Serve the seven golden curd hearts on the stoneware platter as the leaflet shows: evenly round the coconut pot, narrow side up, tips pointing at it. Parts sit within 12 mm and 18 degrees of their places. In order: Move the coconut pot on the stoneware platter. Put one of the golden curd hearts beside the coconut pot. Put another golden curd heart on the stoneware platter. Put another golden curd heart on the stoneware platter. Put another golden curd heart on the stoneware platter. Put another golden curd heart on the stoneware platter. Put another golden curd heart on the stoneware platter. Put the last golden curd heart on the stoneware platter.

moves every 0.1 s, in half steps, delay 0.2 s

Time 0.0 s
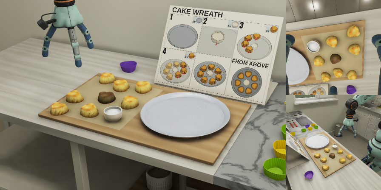C528 R442614541500600500462500592142t500418647i571541647m429541647e385516486

hold
B501499504
B502497513
B505493525
B507489538
B510487549
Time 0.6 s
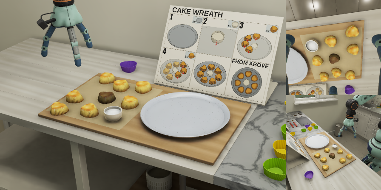C528 R441614542500600500459500591142t500418647i571541647m429541647e385516486

B512485558
B513483565
B514481572
B515480574
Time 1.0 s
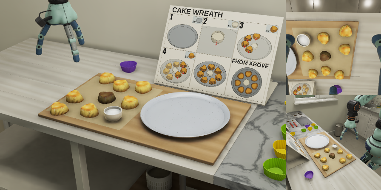C528 R435614549500600500446500584142t500418647i571541647m429541647e389516485

B515480574
B515481575
B515482571
B513483563
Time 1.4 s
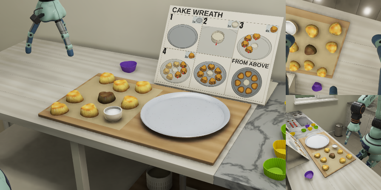C528 R425614558500600500428500569142t500418647i571541647m429541647e394516485

B511485557
B509488547
B507491536
B505494524
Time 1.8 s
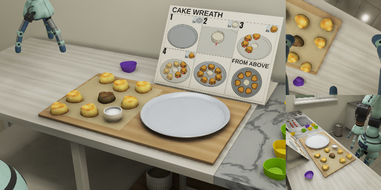C528 R416614564500600500416500554142t500418647i571541647m429541647e399516486

B502497511
hold
hold
hold
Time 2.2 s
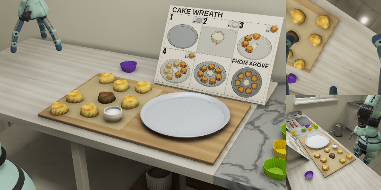C528 R412614565500600500413500549142t500418647i571541647m429541647e401516487

hold
R512504495t500502500i498499500m502499500
R524510488t500512500i490494500m510494500
R536514483i490494500m510494500
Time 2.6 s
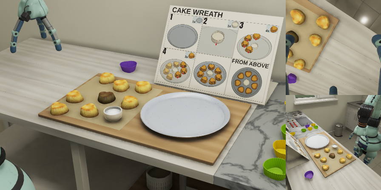C528 R412614565500600500413500549142t500418647i571541647m429541647e401516487

R546520478t500510499i491495499m509495499
R560526474t500507499i491495499m509495499
R569530470t500506500i490495500m510495500
R574532467t500505500i489494500m511494500
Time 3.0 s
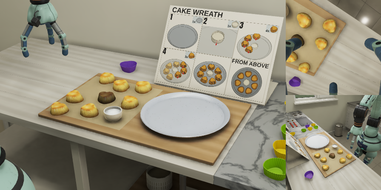C528 R421617561500600500413500549121t500431646i559534647m441534647e402516486

R577534464t500506500i489494500m511494500
R577536466t500507500i496497500m504497500
R577538466t500508500i496497500m504497500
R575540465t500509500
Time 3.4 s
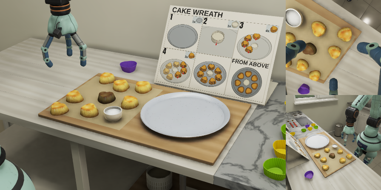C528 R438625553500600500413499549096t500439646i546527647m454527647e406517486

R575542465t500499500i495497500m505497500
R572546467t500509500i483490498m517490498
R570550468t500503500i499500500m501500500
R565552471t500504500
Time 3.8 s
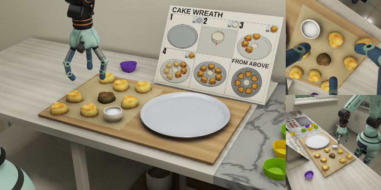C528 R454634546499600500413499549086t500445647i543524647m457524647e413519489

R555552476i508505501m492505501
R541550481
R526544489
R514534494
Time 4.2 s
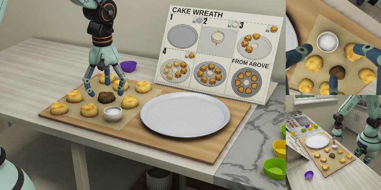C528 R467646540499600500413499549082t500450647i542524647m458524647e422524494

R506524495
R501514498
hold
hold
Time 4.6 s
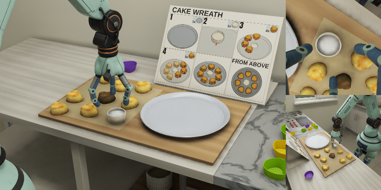C528 R470652538500600500413500549084t500450647i543525647m457525647e427527497

hold
R512502489500508500500
R526502476500516500500
R537504465500524500500
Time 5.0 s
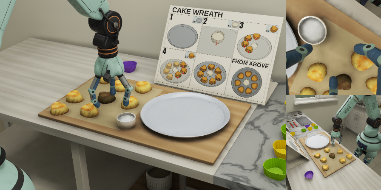C528 R470653538500600500413500550084t500450647i543525647m457525647e427527497

R541506458500530500500
R536506463500526500500
R526504474500520500500
R514502487
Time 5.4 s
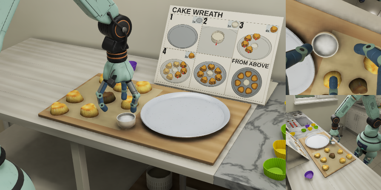C528 R478654530500600500424500565084t500450647i543525647m457525647e431528495

hold
hold
hold
R499510498t500505500i496497500m504497500
R499522496498500499500
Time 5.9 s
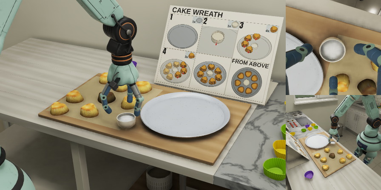C528 R481654528500600500428500570084t500450647i543525647m457525647e433528494

R500530494t500505500i496498500m504498500
R501534496t500505500i495498500m505498500
R501532498t500505500i495498500m505498500
R500526500t500505500i496497500m504497500
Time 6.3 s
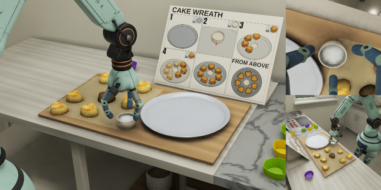C528 R481659527500600500428500570074t500455647i539523647m461523647e435530495

R498518499t500505500i495497500m505497500
R498512499t500505500i495497500m505497500
R500506500t500505500i495497500m505497500
Rt500505500i495497500m505497500
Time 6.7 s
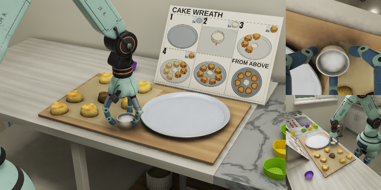C528 R481664527500600499428500570062t500461647i534520647m466520647e437533497

Rt500501500i495497500m505497500
Rt500503499i496498499m504498499
Rt500508498i491495497m509494497
Rt500513496i486492494m515491494
Rt500514496i484491494m516490494
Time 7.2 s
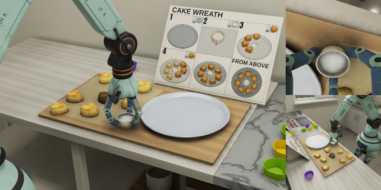C528 R481665527500600500428500570055t500464647i530517647m470518647e438533498

hold
R500498500
R500488500
R500474500
R504454501
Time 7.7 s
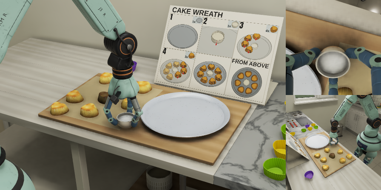C528 R481665527500600500428500570052t500465646i529517646m470517647e438533498

R514438502
R545436509
R580448519
R603470524
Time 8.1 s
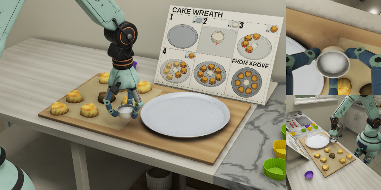C528 R482655527500600500428500570052t500465646i529517646m470517647e434529494

R614490525
R613500527
R611504526
R596510522502500499500
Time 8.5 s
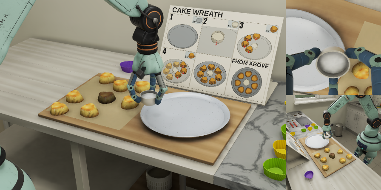C528 R502648531500600499428500570052t500465646i529517646m470517647e442535495

R579518517i486490494
R549524510
R527524506
R512514503
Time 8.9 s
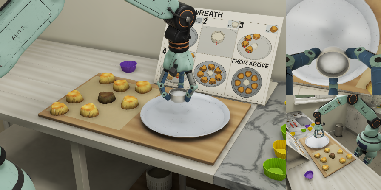C528 R524649536499600500428499570052t500465646i529517646m470517647e456549499

R502506501
hold
hold
R499512502
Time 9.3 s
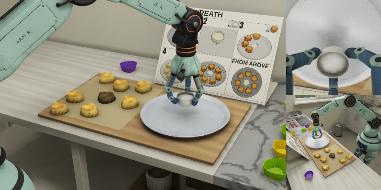C528 R527653537500600500428500570052t500465646i529517646m470517647e459553500

R500528500
R498538499
R498538499
R498530499
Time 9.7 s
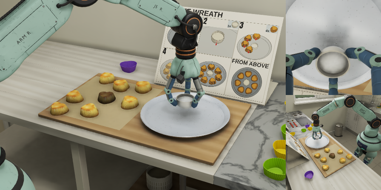C528 R527656537500600500428500570052t500465646i529517646m470517647e459555500

R500520500
R500510500
hold
hold
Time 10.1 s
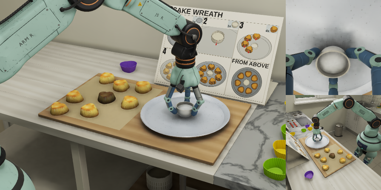C528 R527662537500600500428500570052t500465646i529516646m470517647e461557501

R501504498498500499500t500507498i493495498m508495498
Rt500501500i499500500m501500500
Rt500498500i502501500m498501500
R500502500t500496500i503502500m496502500
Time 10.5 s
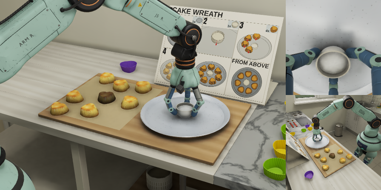C528 R527663537500600500428501570053t500465646i529517646m470517647e461558501

R500500500t500492500i507504500m493504500
R500494500
R500480500t500496500m496502500
R498464501500502500500
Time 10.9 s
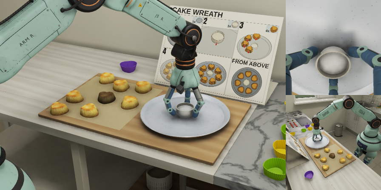C528 R527663537500600499428501570064t500459647i534520646m465520647e461558501

R488442507501508498500
R469430512501514498500
R432446526501522498500
R397470539502528499500
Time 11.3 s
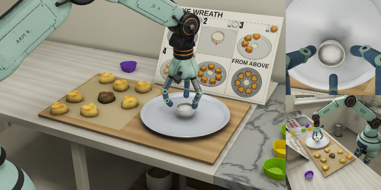C528 R525653538501600500431501573070t500457647i537521646m463521647e458553500

R380486546502530499500
R380496546501530498500
R378500546501532498500
R376500545502532499500
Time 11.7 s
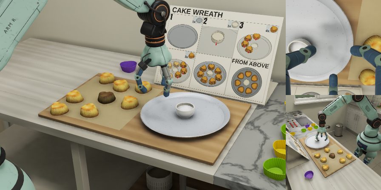C528 R503647546503600501448501585070t500457647i537521646m463521647e445540501

R378500546502532499500
R378500546502532499500
R380500546504530499500
R378500546504530499500
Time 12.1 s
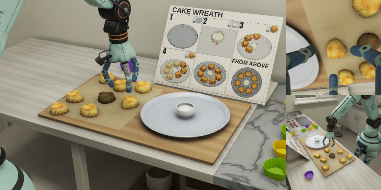C528 R476647557506600501471501596070t500457647i537521646m463521647e430532504

R376502545504532499500
R381504545504532499500
R395510540504530501500
R413518533504530501500
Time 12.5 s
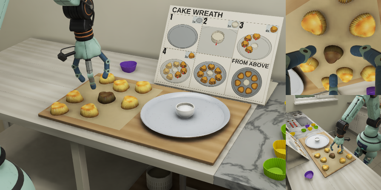C528 R450648567509600502494498600070t500457647i537521646m463521647e418529506

R441526523504526499500
R469528512502518499500
R488518505
R498506501501502502500
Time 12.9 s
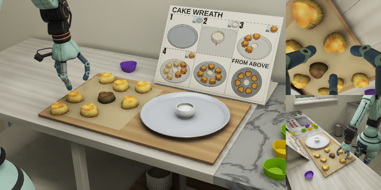C528 R433652573511599503514495599070t500457647i537521646m463521647e411530511

hold
hold
R500512500t500505500i496498500m505497500
R500524500
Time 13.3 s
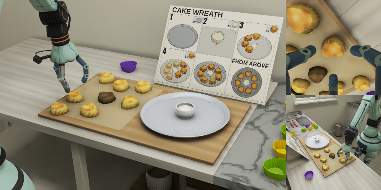C528 R432654574510599503517495598070t500457647i537521646m463521647e410531512

R500530500t500505500i496498500
R500534500t500505500i496497500m505497500
R501532498t500505500i496497500m505497500
R502526499t500505500i496498500m505497500
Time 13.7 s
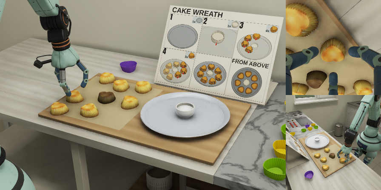C528 R432659574510599503517495599060t500462647i533520646m467519647e411533515

R500518500t500505500i496498500m505497500
R500512500t500505500i496498500m505497500
Rt500505500i496498500m505497500
Rt500505500i496498500m505497500
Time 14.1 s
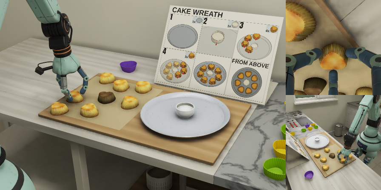C528 R433664574510599503517495599048t500468647i529517646m473515647e412536518

Rt500501500i496498500m501500500
Rt500499500i496498500
Rt500505498i495497498m507496497
Rt500510497i491494496m513492495
Rt500511496i490494495m514492494
Ri491495496m511493495
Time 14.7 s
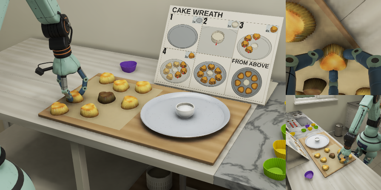C528 R433664574510599503516495599040t500472647i525514646m477514647e412536518

R500498500t500509497
R500484500
R502466501t500509497i490494496m511492495
R513442500500496500500i491495497m510493496
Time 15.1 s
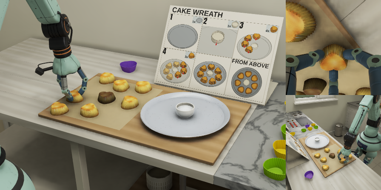C528 R433664574510599503516495599038t500473646i524514646m478513646e412536518

R531426494500490500500
R570438487499484502500
R609462482498480501500i490494496m511492495
R631482480498478501500t500510497i488493496m512492495
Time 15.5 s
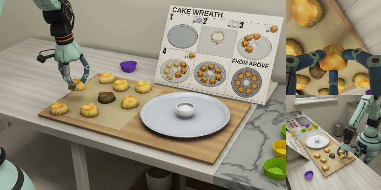C528 R438651573509599504511495599038t500473646i524514646m478513646e412530511

R633494478498476501500t500511496i487492495m514491494
R634500476498476499500t500512496i486492494m515491493
R634500474498478499500
R636502475498478499500
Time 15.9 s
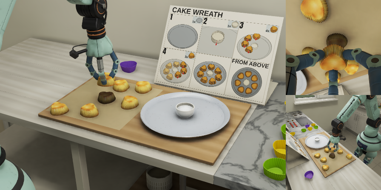C528 R466647568507600504494497600037t500473646i524514646m478513646e422531508

R634502476500476500500
R631502478500476500500
R631500478498478499500
R634502476498478499500
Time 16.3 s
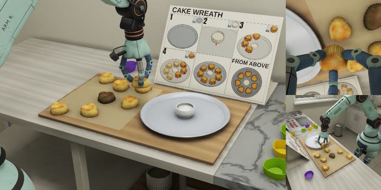C528 R495647562505600504477497597036t500474646i523514646m478513646e437539508

R634504476501478498500
R618508480501478498500
R601514483500478500500
R570524487500482500500
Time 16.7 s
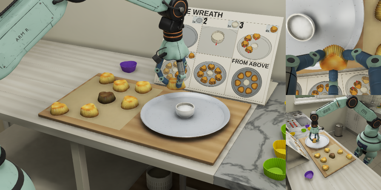C528 R524647556503600504460497592036t500474646i523514646m478513646e453553507

R540528493501488498500
R515516498501494498500t500509497i489493496m512492495
R502504501t500507497i492494497m510493496
R499500502501500498500
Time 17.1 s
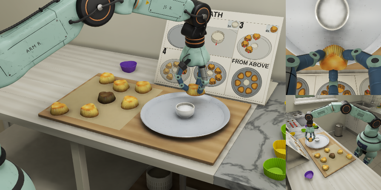C528 R537652554502600504450497586036t500474646i523514646m478513646e464569507

Rt500508497
R500502500
R498512499
R500526500
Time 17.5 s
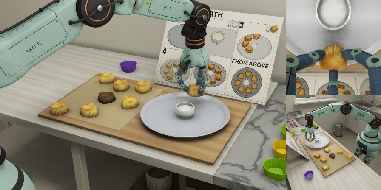C528 R537652554503600505449498586037t500473646i524513646m478512646e464569507

R500536500
R500538500
R498532499
R500522500
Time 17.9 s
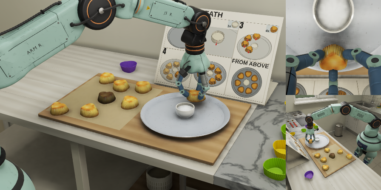C528 R537658554503600505449498586037t500473646i524513646m478512646e465571507

R500510500
Rt500509497i490495496
Rt500511496i488494495m512493495
Rt500512496i487493494m513492494
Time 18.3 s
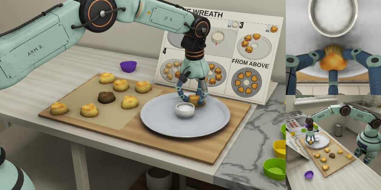C528 R537662554503600505449498586037t500473646i524513646m478512646e465573508

Rt500509497i490494496m511493496
Rt500503499i497498499m504498499
R500500500t500499500i501501500m499501500
R499498502t500497500i503502500m497502500
R499494502t500495500i504503500m495503500
R500480500t500484500i513508500m484509500
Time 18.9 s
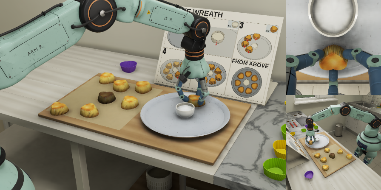C528 R537662554503600505449498586039t500472647i525514646m478513646e465573508

R498464499t500487500i511506500m487508500
R484448499
R461438499i503502500m497502500
R423450499500502500500
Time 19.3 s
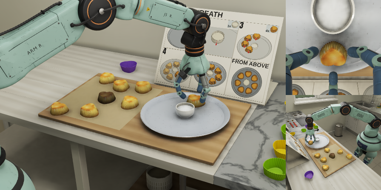C528 R537658554503600505449498586064t500459647i534520646m466520647e465571507

R390472499
R376488497500502500500
R371496498500504500500
R374498497
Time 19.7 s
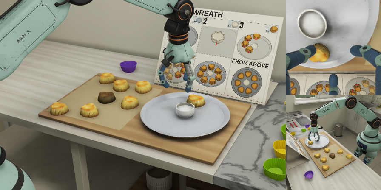C528 R521648554504600505450497587070t500457647i537521646m463522647e454552506

R372498496501502502500
R370498498501502502500
R374498497499504502500
R371498498500504500500
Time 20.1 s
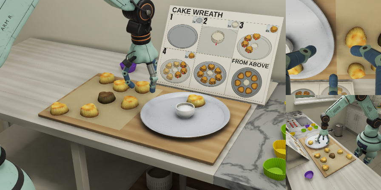C528 R493647554505600506452497588070t500457647i537522646m463522647e437536503

R373500499
R373500499501502502500
R376498497501502502500
R376498497501502502500
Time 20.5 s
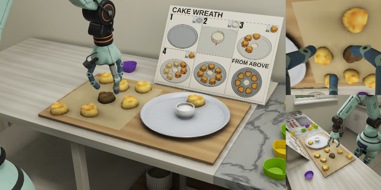C528 R465647554506600507454497589070t500457647i537522646m463522647e422526499

R375502499501504502500
R386510498
R409518499500502500500
R442526500
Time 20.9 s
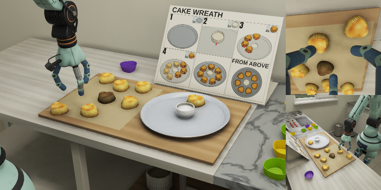C528 R437647553506600508456495590070t500457647i537522646m463522647e410521495

R468528501501502502500
R487518500
hold
R500500500
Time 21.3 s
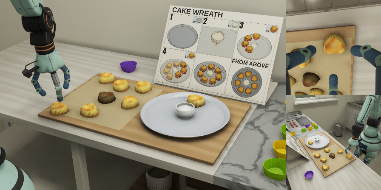C528 R423652553506599508458495590070t500457647i537522646m463522647e406521497

hold
R500502500t500505500i496498500m504497500
R500512500
R500524500t500505500i496498500m504497500
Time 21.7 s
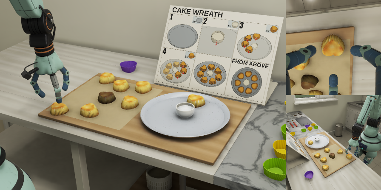C528 R422653553506599508458495591070t500457647i537522646m463522647e406521498

R500532500t500505500i496498500m505498500
R498536499501498498500t500505500i496498500m505498500
R498534499t500505500i496498500m505498500
R499528498500500500500t500505500i496497500m504497500
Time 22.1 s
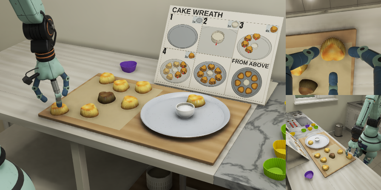C528 R422659553506599508458495590058t500464647i532519646m468518647e407523501

R501520498t500505500i496497500m504497500
R500512500t500505500m504497500
Rt500505500i496498500m505498500
Rt500505500i496498500m505498500
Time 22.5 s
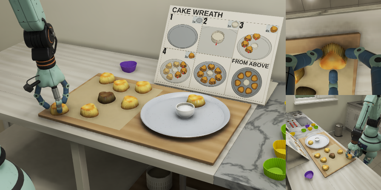C528 R422664553506599508457495590046t500470647i528516646m473515647e409526506

Rt500499500m500500499
Rt500501499i500500501m501499499
R500502500t500506498i495497498m507495497
Rt500511497i490494496m512493496
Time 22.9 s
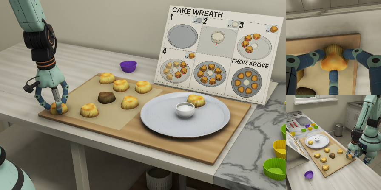C528 R422664553506599508457495590041t500472647i525515647m475515647e409527507

Rt500513495i485491493m516490493
Rt500511496i488493495m513492495
R500498500t500508497i491494496m511493496
R500486500
R502470501
R508446500500494500500
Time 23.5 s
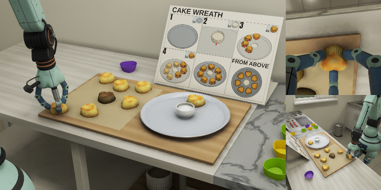C528 R422664553506599508457495590037t500475646i524514646m477514646e409527507

R523430500498486499500
R562436503498476499500i490495496
R598456506498470499500t500510496i488494495m512492495
R621478506496468501500t500511496i487493494m514491494
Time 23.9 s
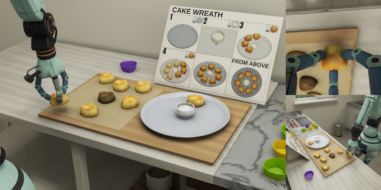C528 R424653553506599508453495588037t500475646i524514646m477514646e407522498

R628494504496468499500i486492494
R630500504498468499500
R628500504498468499500t500511496m515492494
R627502506499468498500
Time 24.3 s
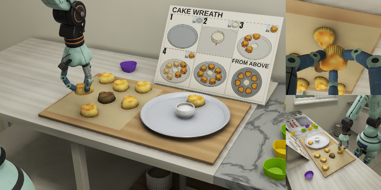C528 R449647553503600507433497575036t500475646i523514646m477513646e416523497

R627502506499468498500
R628502504499468498500
R630502504499468498500
R628502504499468498500
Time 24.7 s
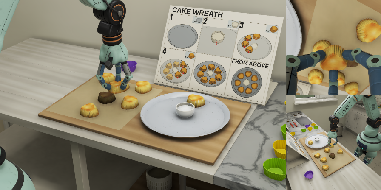C528 R477647554501600507417497556036t500475646i523514646m477513646e430531501

R626504503498466499500
R611510505498468499500
R593516504501470498500
R564524502501474498500
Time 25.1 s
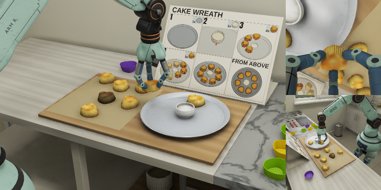C528 R505647555499600505406497534036t500475646i523514646m478513646e446544505

R533526501501482498500
R512518501501490498500t500509497i489493496m512494495
Rt500507497i492494497m510495496
hold
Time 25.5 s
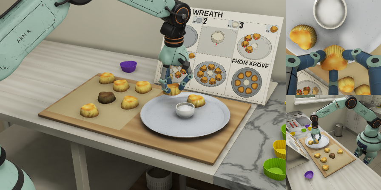C528 R519652555498600505401497515036t500475646i523514646m478513646e455555507

hold
R500514500
R500528500
R500536500500502500500
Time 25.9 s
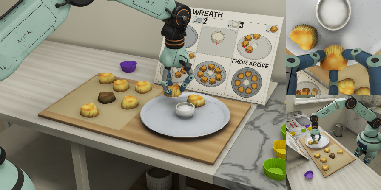C528 R520652555498600505401498514036t500475646i524513646m478513646e456556507

R500536500
R498532499
R500520500
R500510500
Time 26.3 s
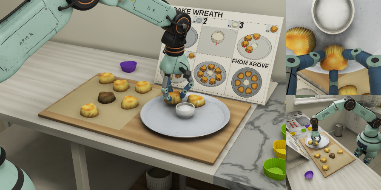C528 R520660555498600505401498514037t500475646i524513646m478514646e457559508

Rt500509497i489495496m510494496
Rt500510496i487494495m511493495
Rt500511496i486494494m512492495
Rt500509497i489495496m510493496
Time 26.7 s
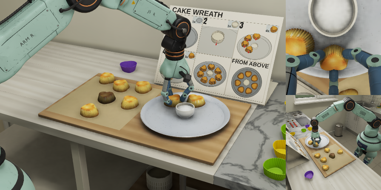C528 R520662555499600505401498514037t500474646i524513646m478513646e458560508

Rt500503499i496498499m504498499
R500502500t500499500i501500500m499501500
R500498500t500497500i503502500m497502500
R500494500t500495500i505503500m495503500
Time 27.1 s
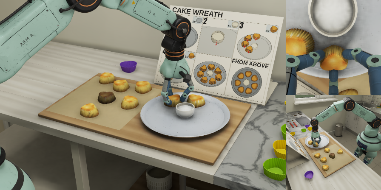C528 R520662555499600505401498514037t500474646i525513646m478513646e458560508

R499484502t500484500i513508500m485508500
R498470501500502500500i510507500m487507500
R489452501498512501500t500490500i507505500m491505500
R474442503497524503500
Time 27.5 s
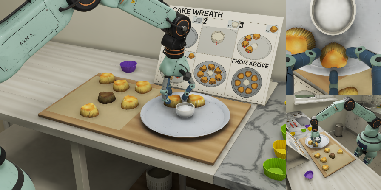C528 R520659555499600505401498515058t500463647i533518646m469519646e457559508

R441452508496538507500
R409468513493548508500
R391484516493554508500
R391498516493556508500
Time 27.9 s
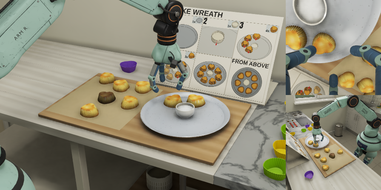C528 R510649556496600503407495537069t500457646i537521646m463522646e452551507

R407512513491554508500
R424520511491552508500
R450524506492544506500
R474526503494532505500
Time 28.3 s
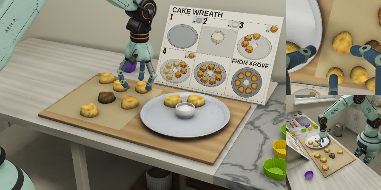C528 R489650560492600500430494571069t500457646i537521646m463522646e441542508

R489518501497516503500
hold
R500500500500500500500
hold
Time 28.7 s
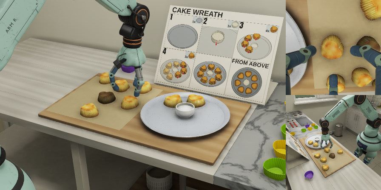C528 R483654560489599499446495584069t500457646i537521646m463522646e440543510

R500502500t500505500i496498500m504497500
R500510500
R501522498502502499500t500505500
R501532498t500505500i496498500m504498500
R501534498t500505500i496498500m504498500
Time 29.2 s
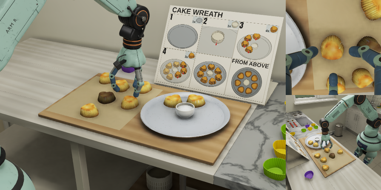C528 R483655560489599499446495584062t500461647i534520646m466520646e440543511

R501532498t500505500i496498500
R501526498t500505500i496498500m504498500
R500520500t500505500i496498500m504498500
R500512500t500505500i497498500
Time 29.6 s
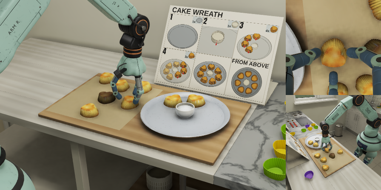C528 R483662560490599500446495584052t500467646i530518646m470517646e442546512

Rt500505500i497498500m503498500
Rt500505500i497498500m503498500
Rt500499500i501500500m503498500
Rt500499500m500499500
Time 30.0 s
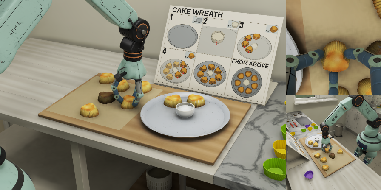C528 R483665560490599500446495584043t500473647i527516646m474515646e442548513

Rt500505498i495496498m505497498
Rt500511496i488493496m510494496
Rt500514495i484491494m515492494
hold
R500498500
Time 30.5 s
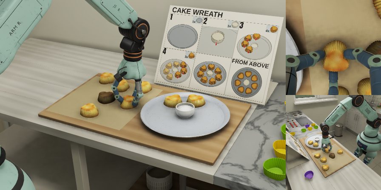C528 R483664560490599500446495584039t500475646i525515646m476514646e442547513

R500486500t500511496m513492495
R502468501500502500500
R510442495498506499500
R521426485499512498500
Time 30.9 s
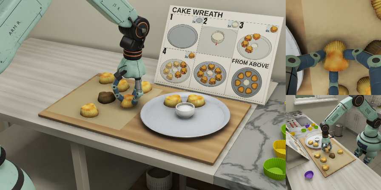C528 R483662560490599500446495584037t500476646i525514646m477514646e442547512

R555434462499522498500t500509497i489494496m510493496
R586460440499528498500t500507498i491495497m508494497
R594490436499528496500
R584508441499528496500
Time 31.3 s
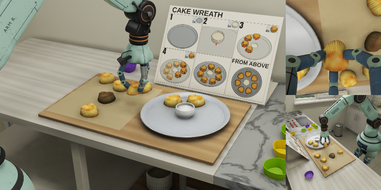C528 R492649554492600500457496590037t500476646i524514646m477514646e441541507

R555522462499522496500t500508497i490495497m509494496
R529526479499516496500t500507497i491495497
R511520491
hold
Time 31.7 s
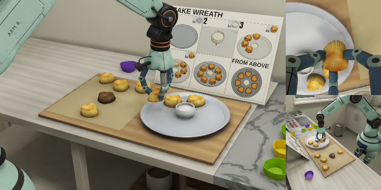C528 R507651543494600501475497597038t500475646i524514646m476514646e448543501

R500500500
hold
R500502500
R500512500
R500526500
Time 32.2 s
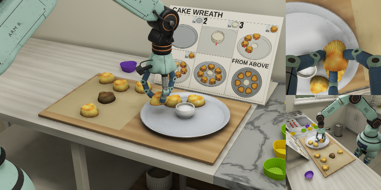C528 R508653542495600501477498597038t500475646i524514646m476513646e450545501

R499536502502502501500
R498538501
R500530500
R500520500
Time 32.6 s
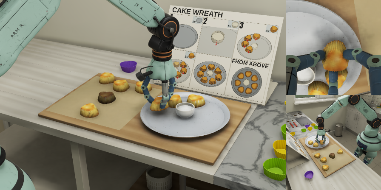C528 R508659542495600502478497597038t500475646i524514646m476513646e451547502

R500510500
hold
hold
R500500500t500504499i495498499m504498499
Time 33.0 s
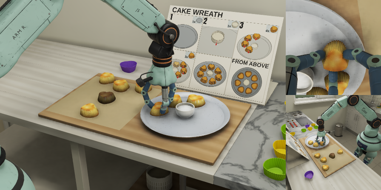C528 R508662542495600502478497597038t500475646i524514646m476513646e453549503

R500498500t500499500i500500501m501500500
R500496500t500498500i502501500m498501500
R500492500t500496500i504502500m497502500
R500480500t500488500i509505500m491505500
R499466504t500485500i511506500m489507500
R490448514498498499500
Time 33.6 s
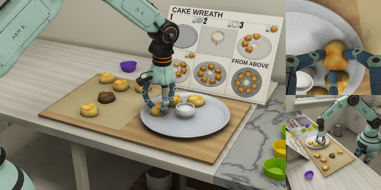C528 R508661542495600502478497597042t500472646i526515646m475514646e452548503

R479438529t500494500m495503500
R456452560497496497500
R437474588495496496500
R427490602495496496500m499501500
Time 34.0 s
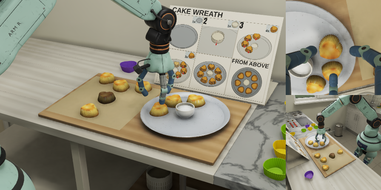C528 R506651546496600502477497597067t500458646i536521646m464521646e448544503

R427498600497496497500
R425502599497494497500
R425502601496494499500
R425502601496496499500
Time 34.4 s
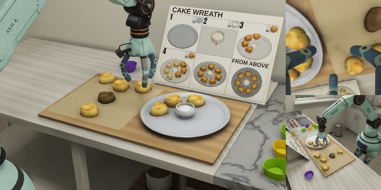C528 R491647566499600498474502596069t500457647i537521646m463521646e440544512

R427502602497496497500
R424502603497496497500
R425504599496496499500
R435512587497494497500
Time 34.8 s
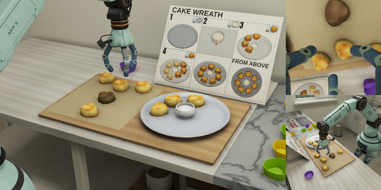C528 R475647589501600494470506595069t500457647i537521646m463522646e432552524

R448520572497494497500
R465528548
R483528524500498500500
R493518510500498500500
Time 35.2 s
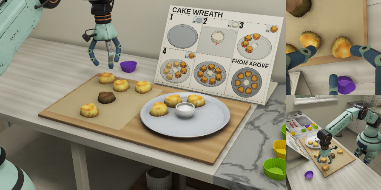C528 R461650608503599490467510594069t500457647i537521646m463522646e426567537

hold
hold
hold
R502512499t500505500i496498500m504498500
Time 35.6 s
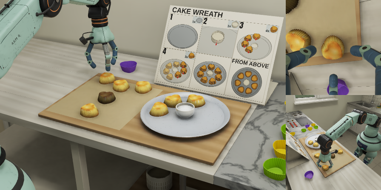C528 R458654611504599490466511593069t500457647i537521646m463522646e425572539

R502524499500502500500
R502530499t500505500i496498500m504497500
R502532499500502500500t500505500i496498500m504497500
R502530499t500505500i496498500
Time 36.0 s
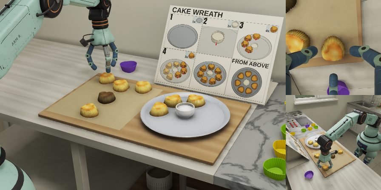C528 R459656611504599490466511594064t500461647i535520646m465520646e425573539

R500526500t500505500i496498500m504498500
R500518500t500505500i496498500m504498500
R500512500t500505500i496498500
Rt500505500i496498500m504498500
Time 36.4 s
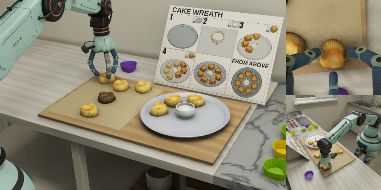C528 R459663611503599490467511594053t500467647i530518646m469518646e426576540

Rt500505500i496497500m503498500
Rt500505500i496497500m503498500
Rt500500499i501500500m503498500
Rt500502499i499499499m501500500
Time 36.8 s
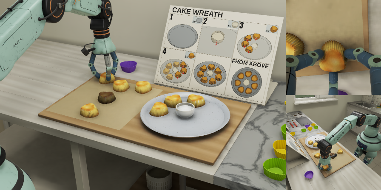C528 R459664611504599490467511594043t500473647i526516647m474515646e426576541

Rt500507498i493495497m506496498
Rt500512497i486492495m511493496
Rt500513496i484490494m515491494
R500498500t500510496i487492495m512493495
R500486500t500508497i490493496m509494496
R501470498500502500500
R504444493502508499500
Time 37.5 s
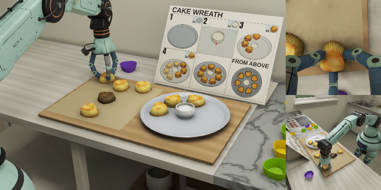C528 R459664611504599490467511594038t500475646i524515646m476514646e426576541

R512428479502518499500
R535434445502530501500
R555458412502538501500
R566476394502542499500m510495496
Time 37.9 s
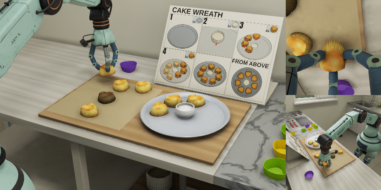C528 R460653609504600491474509596038t500475646i524514646m476514646e426568537

R568490388502544499500t500509496i488493495m512494495
R567498390502542501500t500511496i487492495m513493495
R569500391500542500500i486491494m514492494
R570500389500542500500
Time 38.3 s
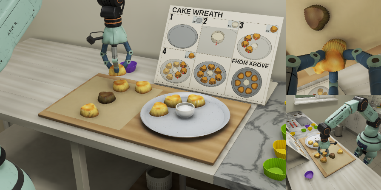C528 R473647587502600493505507600038t500475646i524514646m476514646e431551524

R567500390502542501500
R567498390500542500500
R570498389500542500500t500509496i488493495m511493495
R570500389500542500500t500510496i486492495m512493495
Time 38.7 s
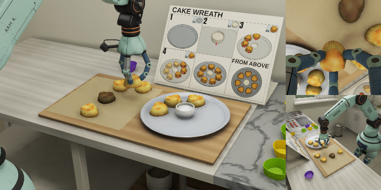C528 R488647563499600495536505593037t500475646i524514646m476514646e438542511

R567502392500542500500t500511495i486492494m513492494
R559508405500542500500
R551514419500540500500t500507498i491495497m509495497
R533522445500532500500t500507498
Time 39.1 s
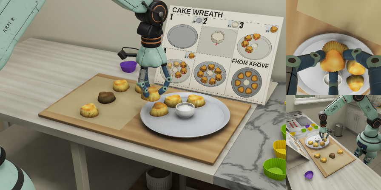C528 R503647538497600496564505577037t500475646i524514646m476514646e444539500

R517526470498524499500
R507516490498512499500
R502504499i490494496
R500500500
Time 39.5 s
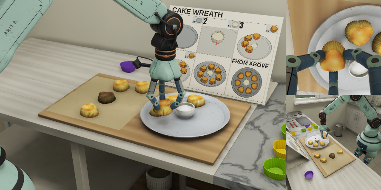C528 R511652525496600498581505558038t500475646i524514646m476514646e450540495

hold
R500502500
R500514500
R500526500
R500534500
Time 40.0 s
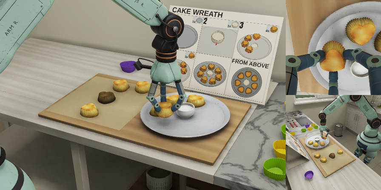C528 R511653525496600497582505557038t500475647i524514646m476514646e450541495

R498536501
R498532501
R500520500
R500510500500502500500
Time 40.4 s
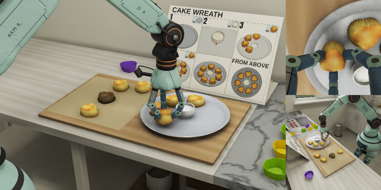C528 R511660525496600497582505557038t500475647i524514646m476514646e453544496

hold
hold
hold
R500500500t500504498i495497498m505497498
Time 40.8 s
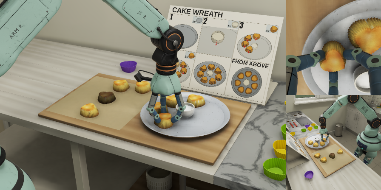C528 R511662525496600497582505557038t500475646i524514646m476514646e454545497

R500498500t500499500i499500500m501500500
R500496500t500498500i502501500m498501500
R500492500t500496500i504502500m496502500
R500478500t500488500i509505500m491505500
R499462502t500484500i511506500m489506500
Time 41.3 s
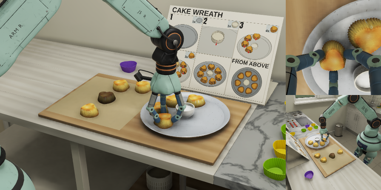C528 R511662525496600497582505557041t500473647i525515646m475515646e453545497

R491444518i509505500
R478436541499498498500t500494500m495503500
R457454575499498496500
R439478601499500496500
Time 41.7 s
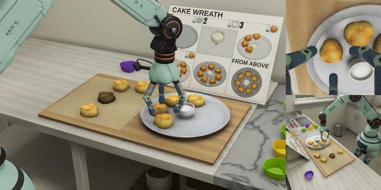C528 R509652528496600497582505557067t500458647i536521647m464521646e450541496

R434492614499500496500
R434498614499500496500
R434502614500498494500
R433502616502498494500
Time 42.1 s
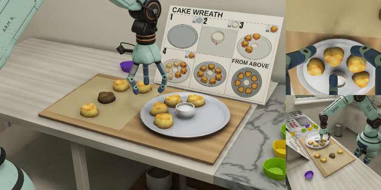C528 R497647550500600496582502557070t500457647i537522646m463521646e441539503

R431500617502500494500
R434504612500500494500
R441510602
R450518587501498496500
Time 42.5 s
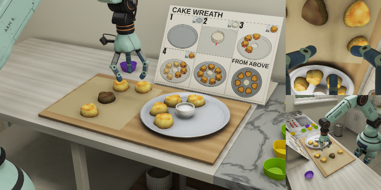C528 R482647576505600495582498558070t500457647i537522646m463521646e435544515

R466526559502498494500
R481530530
R493520510
hold
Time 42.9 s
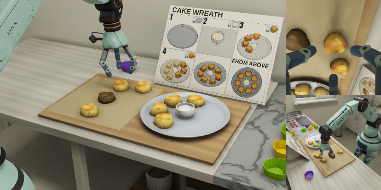C528 R473652592509599495581496558070t500457647i537522646m463521646e430552526

hold
hold
R500510500t500505500i496497500m504498500
R500524500501502498500
R502532501t500505500i496497500m504498500
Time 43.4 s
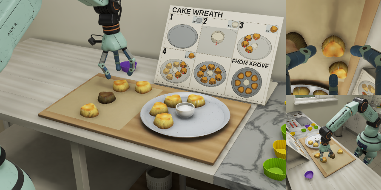C528 R472653593509599496581495558070t500457647i537522646m463521646e430554527

R502534501t500505500i496498500m504497500
R500532500t500505500i496498500m504497500
R500526500t500505500i496498500m504497500
R500518500t500505500i496498500m504498500
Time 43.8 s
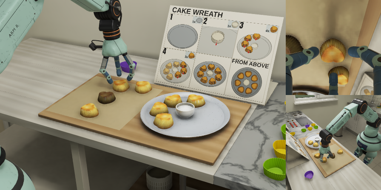C528 R473660593510599496582494558059t500463647i533519647m467519646e430557529

R500512500t500505500i496498500m504498500
R500506500t500505500i496498500m504498500
Rt500505500i496497500m504498500
Rt500505500i496497500m504498500
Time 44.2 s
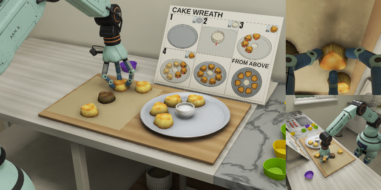C528 R473664593510599496582494558047t500470647i528516647m472516646e431559530

Rt500501500i500499500m504498500
Rt500504499i496498499m504498499
Rt500508497i490494496m509494496
Rt500511495i486492494m512492494
Rt500509497i489494496m509494496
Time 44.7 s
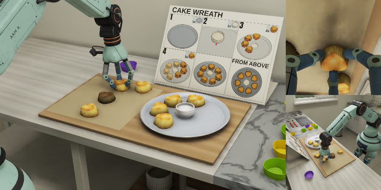C528 R473664593510599496581494558041t500473647i526515647m475515647e431559530

R500498500t500508497i490494496
R500488500
R500472500500502500500
R504448495500508500500
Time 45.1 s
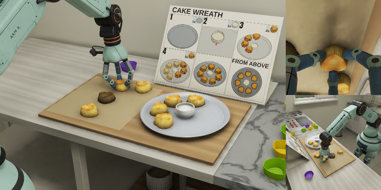C528 R473664593510599496581494558038t500474646i524514646m476513646e431559530

R513432485502516501500
R534436456502528501500
R555452426501536502500
R566472409503538503500
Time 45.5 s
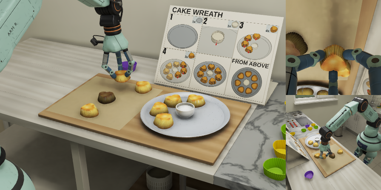C528 R475652590509599496586494550038t500475646i524514646m476513646e430553526

R571490400501540502500
R571498400501540502500t500508497i490493496m510495496
R573500400502540501500
R573500398500540500500t500509497i489492496m511495496
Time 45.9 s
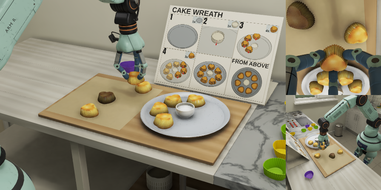C528 R489647570506600496597495522038t500475646i524514646m476513646e435545515

R571500398499538502500
R571500398499538502500t500510496i488492495m512494495
R573500400500540500500
R570500402500540500500t500511496i487491494
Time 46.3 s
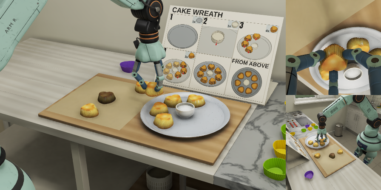C528 R504647547503600495600496493037t500475646i524514646m477514646e443541505

R568502403500538500500i486491494m513493495
R563508412500538500500
R552516430498538501500
R534522454498532501500
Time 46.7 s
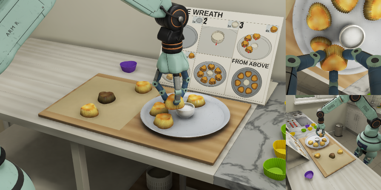C528 R519648526501600496593497464037t500475646i524514646m477514646e451542496

R518524474498522499500
R507516490
R501506498501504498500
hold
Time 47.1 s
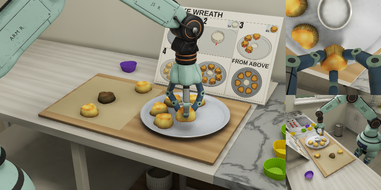C528 R526652516499600494583497445037t500475646i524514646m477514646e457546492

hold
R500512500500498500500
R500526500
R499534502
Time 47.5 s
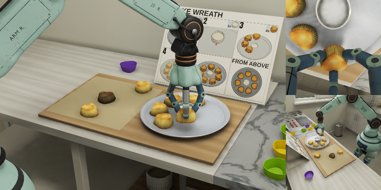C528 R526653517500600495583497444037t500475646i524514646m477514646e457546492

R499536502
R498530499
R498520499
R500510500
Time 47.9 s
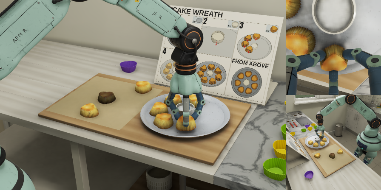C528 R526660517500600495583497445037t500475646i524514646m477514646e459549493

R500502500
R500500500
Rt500509497i488493495m510494496
Rt500507497i491494496m507496497
Rt500502499i497498499m503499499
R500498500t500499500i501500500m499501500
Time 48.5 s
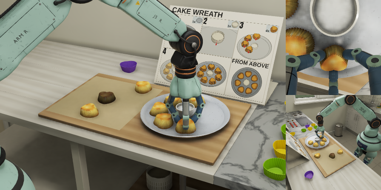C528 R526662517500600495583497445037t500475646i524514646m477513646e460550493

R500494500t500497500i503501500m497502500
R500492500t500495500i504502500m496502500
R500482500t500484500i513508500m487507500
R498468501i511507500
R486448504500502500500
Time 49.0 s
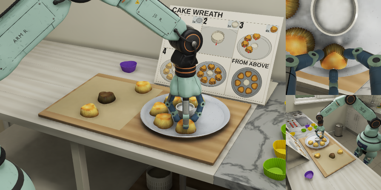C528 R526661517500600495583497445043t500472646i527515646m475515646e460550493

R469438512501504498500m496502500
R434450527501508498500
R401474538501510498500
R387488544503510497500
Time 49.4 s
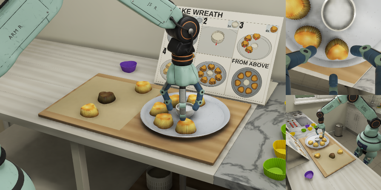C528 R523651518501600495582497443069t500457646i537522646m463521646e454543492

R385494544503512497500
R386498542503512497500
R385500544503512497500
R385498544503512497500
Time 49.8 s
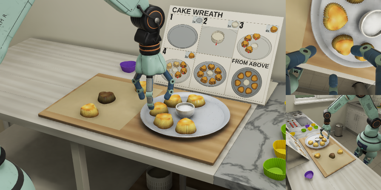C528 R499647527504600497577495437070t500457646i538522646m463521646e439532494

R385498544502510499500
R385500544504510499500
R388504542505512497500
R400510538505512497500
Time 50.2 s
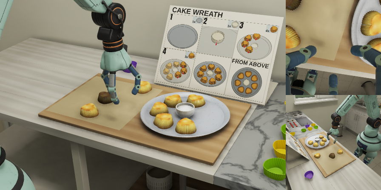C528 R474647537507600498571494430070t500457646i538522646m463521646e425525495

R418518530504510499500
R448524520502508501500
R472528511502506501500
R491518504502504501500
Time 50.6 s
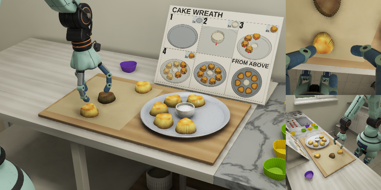C528 R452649546510600501565494424070t500457646i538522646m463521646e416523496

R498506501
R500500500
hold
R500502500t500505500i496498500m504498500
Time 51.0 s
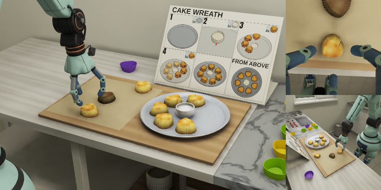C528 R449653547510600501562495422070t500457646i538522646m463521646e416524499

R500512500501498498500
R500524500t500505500i496498500
R499532502502498501500t500505500i496497500m504498500
R499538502502498501500t500505500i496497500
R502536501500498500500t500505500i496497500m504498500
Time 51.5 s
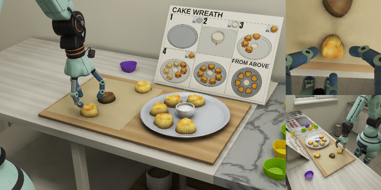C528 R449656547511599501563494423062t500462646i534520646m466520646e416525500

R500528500t500505500i496498500m503498500
R500518500t500505500i496498500m503498500
R500512500t500505500i496498500m503498500
R500506500t500505500i496498500m503498500
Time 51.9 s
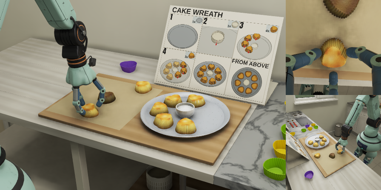C528 R449663548510599502564495423051t500468646i530517646m470517646e419528505

Rt500505500i496498500m503498500
Rt500499500i501500500m503498500
Ri501500500m503498501
Rm503498501
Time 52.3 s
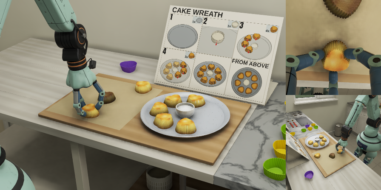C528 R449665548510599502564495423042t500474647i526516647m474515646e420529506

Rt500504499i496497499m502499499
Rt500509497i489494496m508496496
Rt500513496i484491494m513493494
Rt500512496i484491494m513493494
R500488500
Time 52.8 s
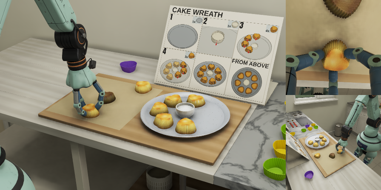C528 R449665547510599502564495423040t500474646i526515646m476513646e420529506

R502470501i486491494
R506446500500506500500m513493495
R520430495500514500500
R556436487499522502500
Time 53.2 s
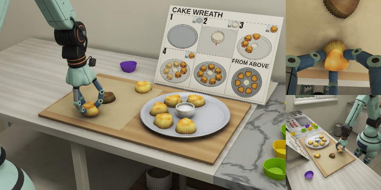C528 R449662548510599502564495423037t500475646i524514646m477513645e419528504

R592454477501526502500
R616476473501528502500
R623492469499530502500
R622500469499530502500
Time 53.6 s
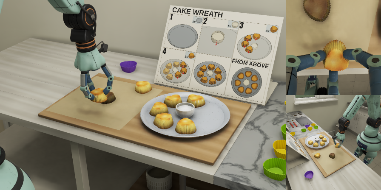C528 R460648545509600502552496415037t500476646i524514646m477513645e419523496

R623500469500530500500
R623502469500530500500
R625502470500530500500
R621502471500530500500
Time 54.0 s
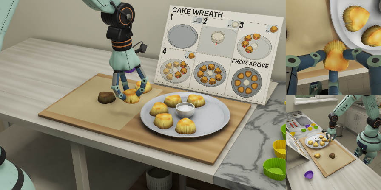C528 R487647538507600500531498405036t500476646i524514646m477513645e432529496

R623502469500530500500i485493494
R621502471498528499500
R621502471498530499500
R607508475501530498500
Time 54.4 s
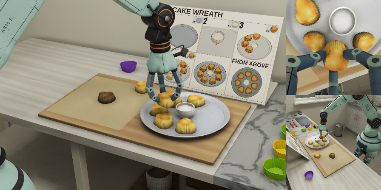C528 R514647531505600499509498400036t500476646i524514646m477513645e447539496

R588516478501528498500
R558524486500524500500
R533526493500516500500
R513518498499508498500
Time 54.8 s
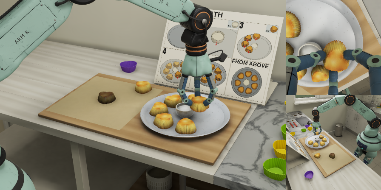C528 R538649524504600497487498401036t500476646i524515646m477513646e462553494

hold
R498498501501500498500
hold
R500502500
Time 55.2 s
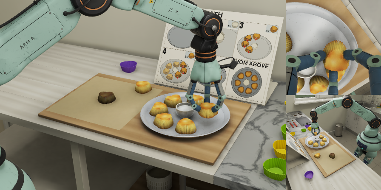C528 R542653523504600496479497402036t500476646i524515646m477513646e465558495

R500514500
R500526500
R500536500
R500538500i486491494m512494495
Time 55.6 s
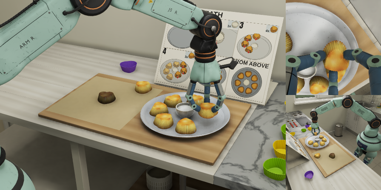C528 R542653523505600497479498402036t500476646i524515646m477513646e465558495

R500532500
R500520500
R500510500
hold
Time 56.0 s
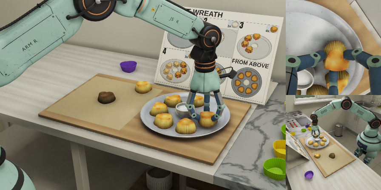C528 R542661523504600497479498402036t500476646i524515646m477513646e467562495

hold
Rt500505498i493496497m506497498
R500498500t500499500i499500500m501500500
R500496500t500498500i502501500m498501500
R500492500t500496500i503502500m497502500
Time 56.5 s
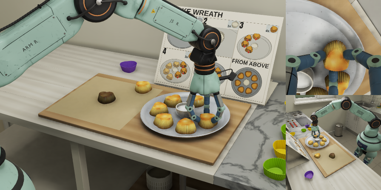C528 R542662523505600497479498402037t500475646i524515646m477513646e467562496

R500482500t500488500i509505500m491505500
R499468502t500484500i511506500m488507500
R492450512
R480440527m494504500
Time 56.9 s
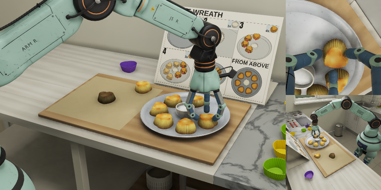C528 R542659523504600497479498402051t500467646i530518646m471516646e467561495

R457452554500498500500i502501500
R437472580498496499500
R427488595
R426496597498498499500t500500501m499500501
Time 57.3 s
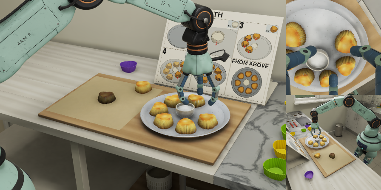C528 R535648532505600497480498402069t500457646i537521646m464521646e462555497

R427500595498496499500
R427500593
R425500595500498500500
R424500597500496500500
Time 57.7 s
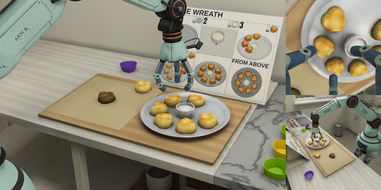C528 R519648553506600495482496402070t500457647i537522646m463521647e453552507

R427502595498496499500
R427504593
R436510584501498498500
R449518567501498498500
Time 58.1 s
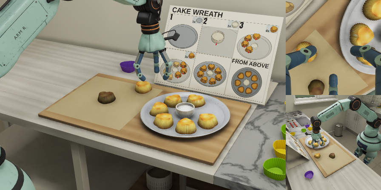C528 R503648575507600494484495401069t500457647i537522646m463521647e445555517

R467526542500498500500
R481528522500498500500
R493516508
hold
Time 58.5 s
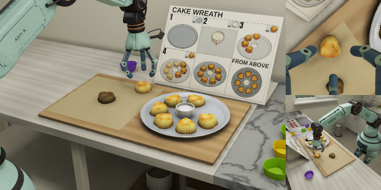C528 R493652587508599493486495401069t500457647i537522646m463521647e440560525

hold
R500512500500498500500t500506500i496497501m505498500
R500524500
R500534500500498500500t500506500i496497500m505497500
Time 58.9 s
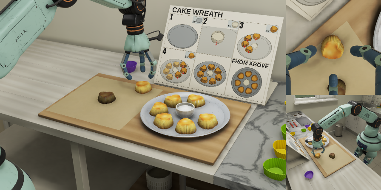C528 R493654588508599494486495401069t500458647i537522646m463521647e440562526

R500536500500498500500t500506500i495497500m505497500
R500532500500498500500t500506500i495497500m505497500
R500526500t500506500i495497500m505497500
R500518500t500506500i495497500m505497500
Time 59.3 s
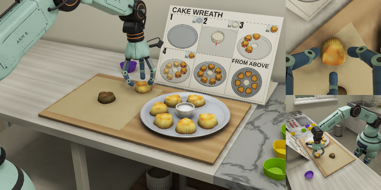C528 R493661588508599494488495401055t500466647i531518647m469518647e441565527

R500514500t500506500i495497500m505497500
Rt500506500i495497500m505497500
Rt500501500i499500500m502499500
Rt500505497i493496497m506496497
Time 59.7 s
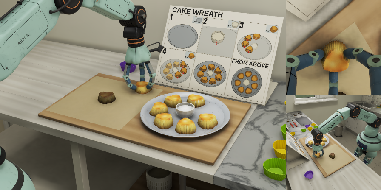C528 R493664588508599494488495401043t500473647i526515647m474515647e442567528

Rt500510496i487492495m512493495
Rt500514495i483490493m516491493
Rt500509497i489493496m511494496
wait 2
R500486500
R502468501500498500500
R508444494500492500500
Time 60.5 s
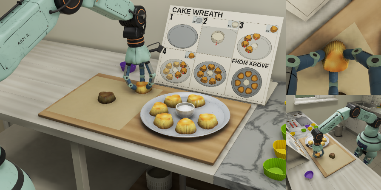C528 R493664588508599494488495401039t500474646i525514646m476514646e442567528

R520428483501486502500
R548436458501476502500
R578458433499468504500
R597476418499466504500i488494496m511493496
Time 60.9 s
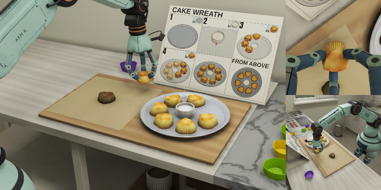C528 R496652585508600495496495400039t500474646i525514646m476514646e441561525

R600492414501466502500t500510497i486493495m513492495
R598500414501466502500t500511496i485492494m514492494
R598502414499466502500t500512495i485492493m515492493
R600502414499466502500
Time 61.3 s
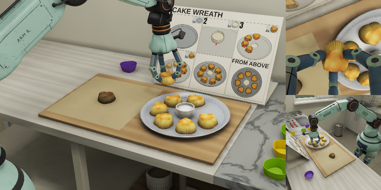C528 R516647567507600497522496403038t500475646i524514646m476514646e450558515

R597502416502466501500
R587508423502464501500
R573514436500466500500
R550522456500472500500
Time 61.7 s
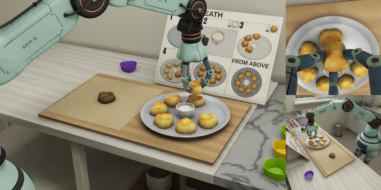C528 R538648548505600500547497412038t500475646i524514646m476514646e461563506

R528526477500480500500
R511516491t500507498i489495496m510494496
hold
R500500500501500498500
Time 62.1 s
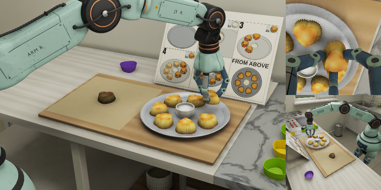C528 R547653540504600501563498422038t500475646i524514646m476514646e469571501

hold
hold
R499512502
R498526501
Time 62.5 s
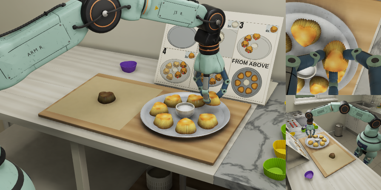C528 R547653540505600501563497422038t500475647i524514646m476514646e469571501

R498536499
R500536500
R500530500
R498520499
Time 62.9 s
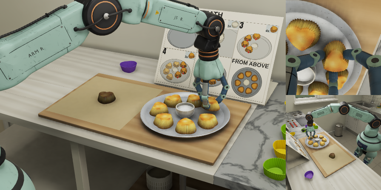C528 R547659540505600501563497422038t500474647i524514646m476514646e469573501

R500510500
R500502500
hold
hold
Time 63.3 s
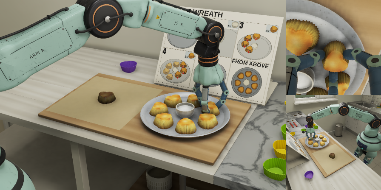C528 R547662540505600501563497422038t500474647i524514646m476514646e470575502

R500500500t500506497i493495497m508496497
R500498500t500502499i497498499m503499499
R500496500t500499500i501501500m499501500
R500492500t500497500i502502500m497501500
R500480500t500495500i504503500m496502500
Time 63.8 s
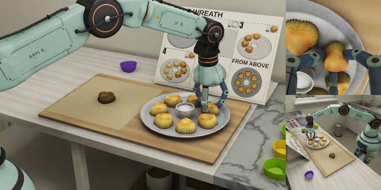C528 R547662540505600501563497422039t500474646i524514646m475514646e470574502

R500466500499500502500t500483500i514508500m486508500
R498444501t500473500i523513500m477513500
R491424502499500502500t500475500i521511500m480512500
R461416497
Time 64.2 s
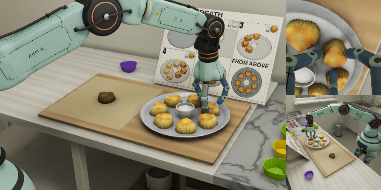C528 R547658540505600501563498422052t500467647i530518646m470517646e469573501

R427420493499500504500
R400440492
R386462492
R379480492499500504500
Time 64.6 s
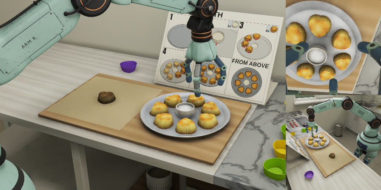C528 R538641539504600501563498422098t500442647i550528647m451528647e462557500

R376488491
R376492491499500504500
R378490490499500504500
R390492491498500506500
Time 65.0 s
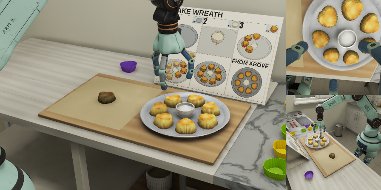C528 R512635538503600501563499422100t500442647i550529646m450529647e444536496

R408494494
R433496495
R455498497
R478500498
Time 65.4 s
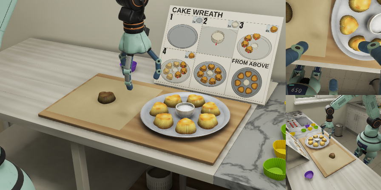C528 R488633536501600500563499422100t500442647i550529646m450529647e429526492

hold
hold
hold
hold
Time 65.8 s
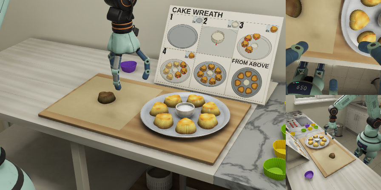C528 R482633536500600500563500422100t500442647i550529646m450529647e426523490

hold
hold
hold
hold
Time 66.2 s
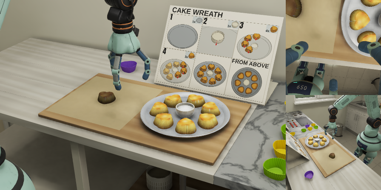C528 R482633536500600500563500422100t500442647i550529646m450529647e426523490

hold
hold
hold
hold
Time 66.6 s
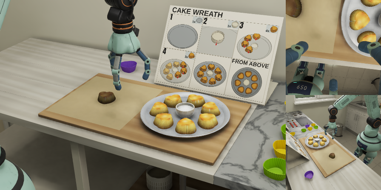C528 R482633536500600500563500422100t500442647i550529646m450529647e426524490

done
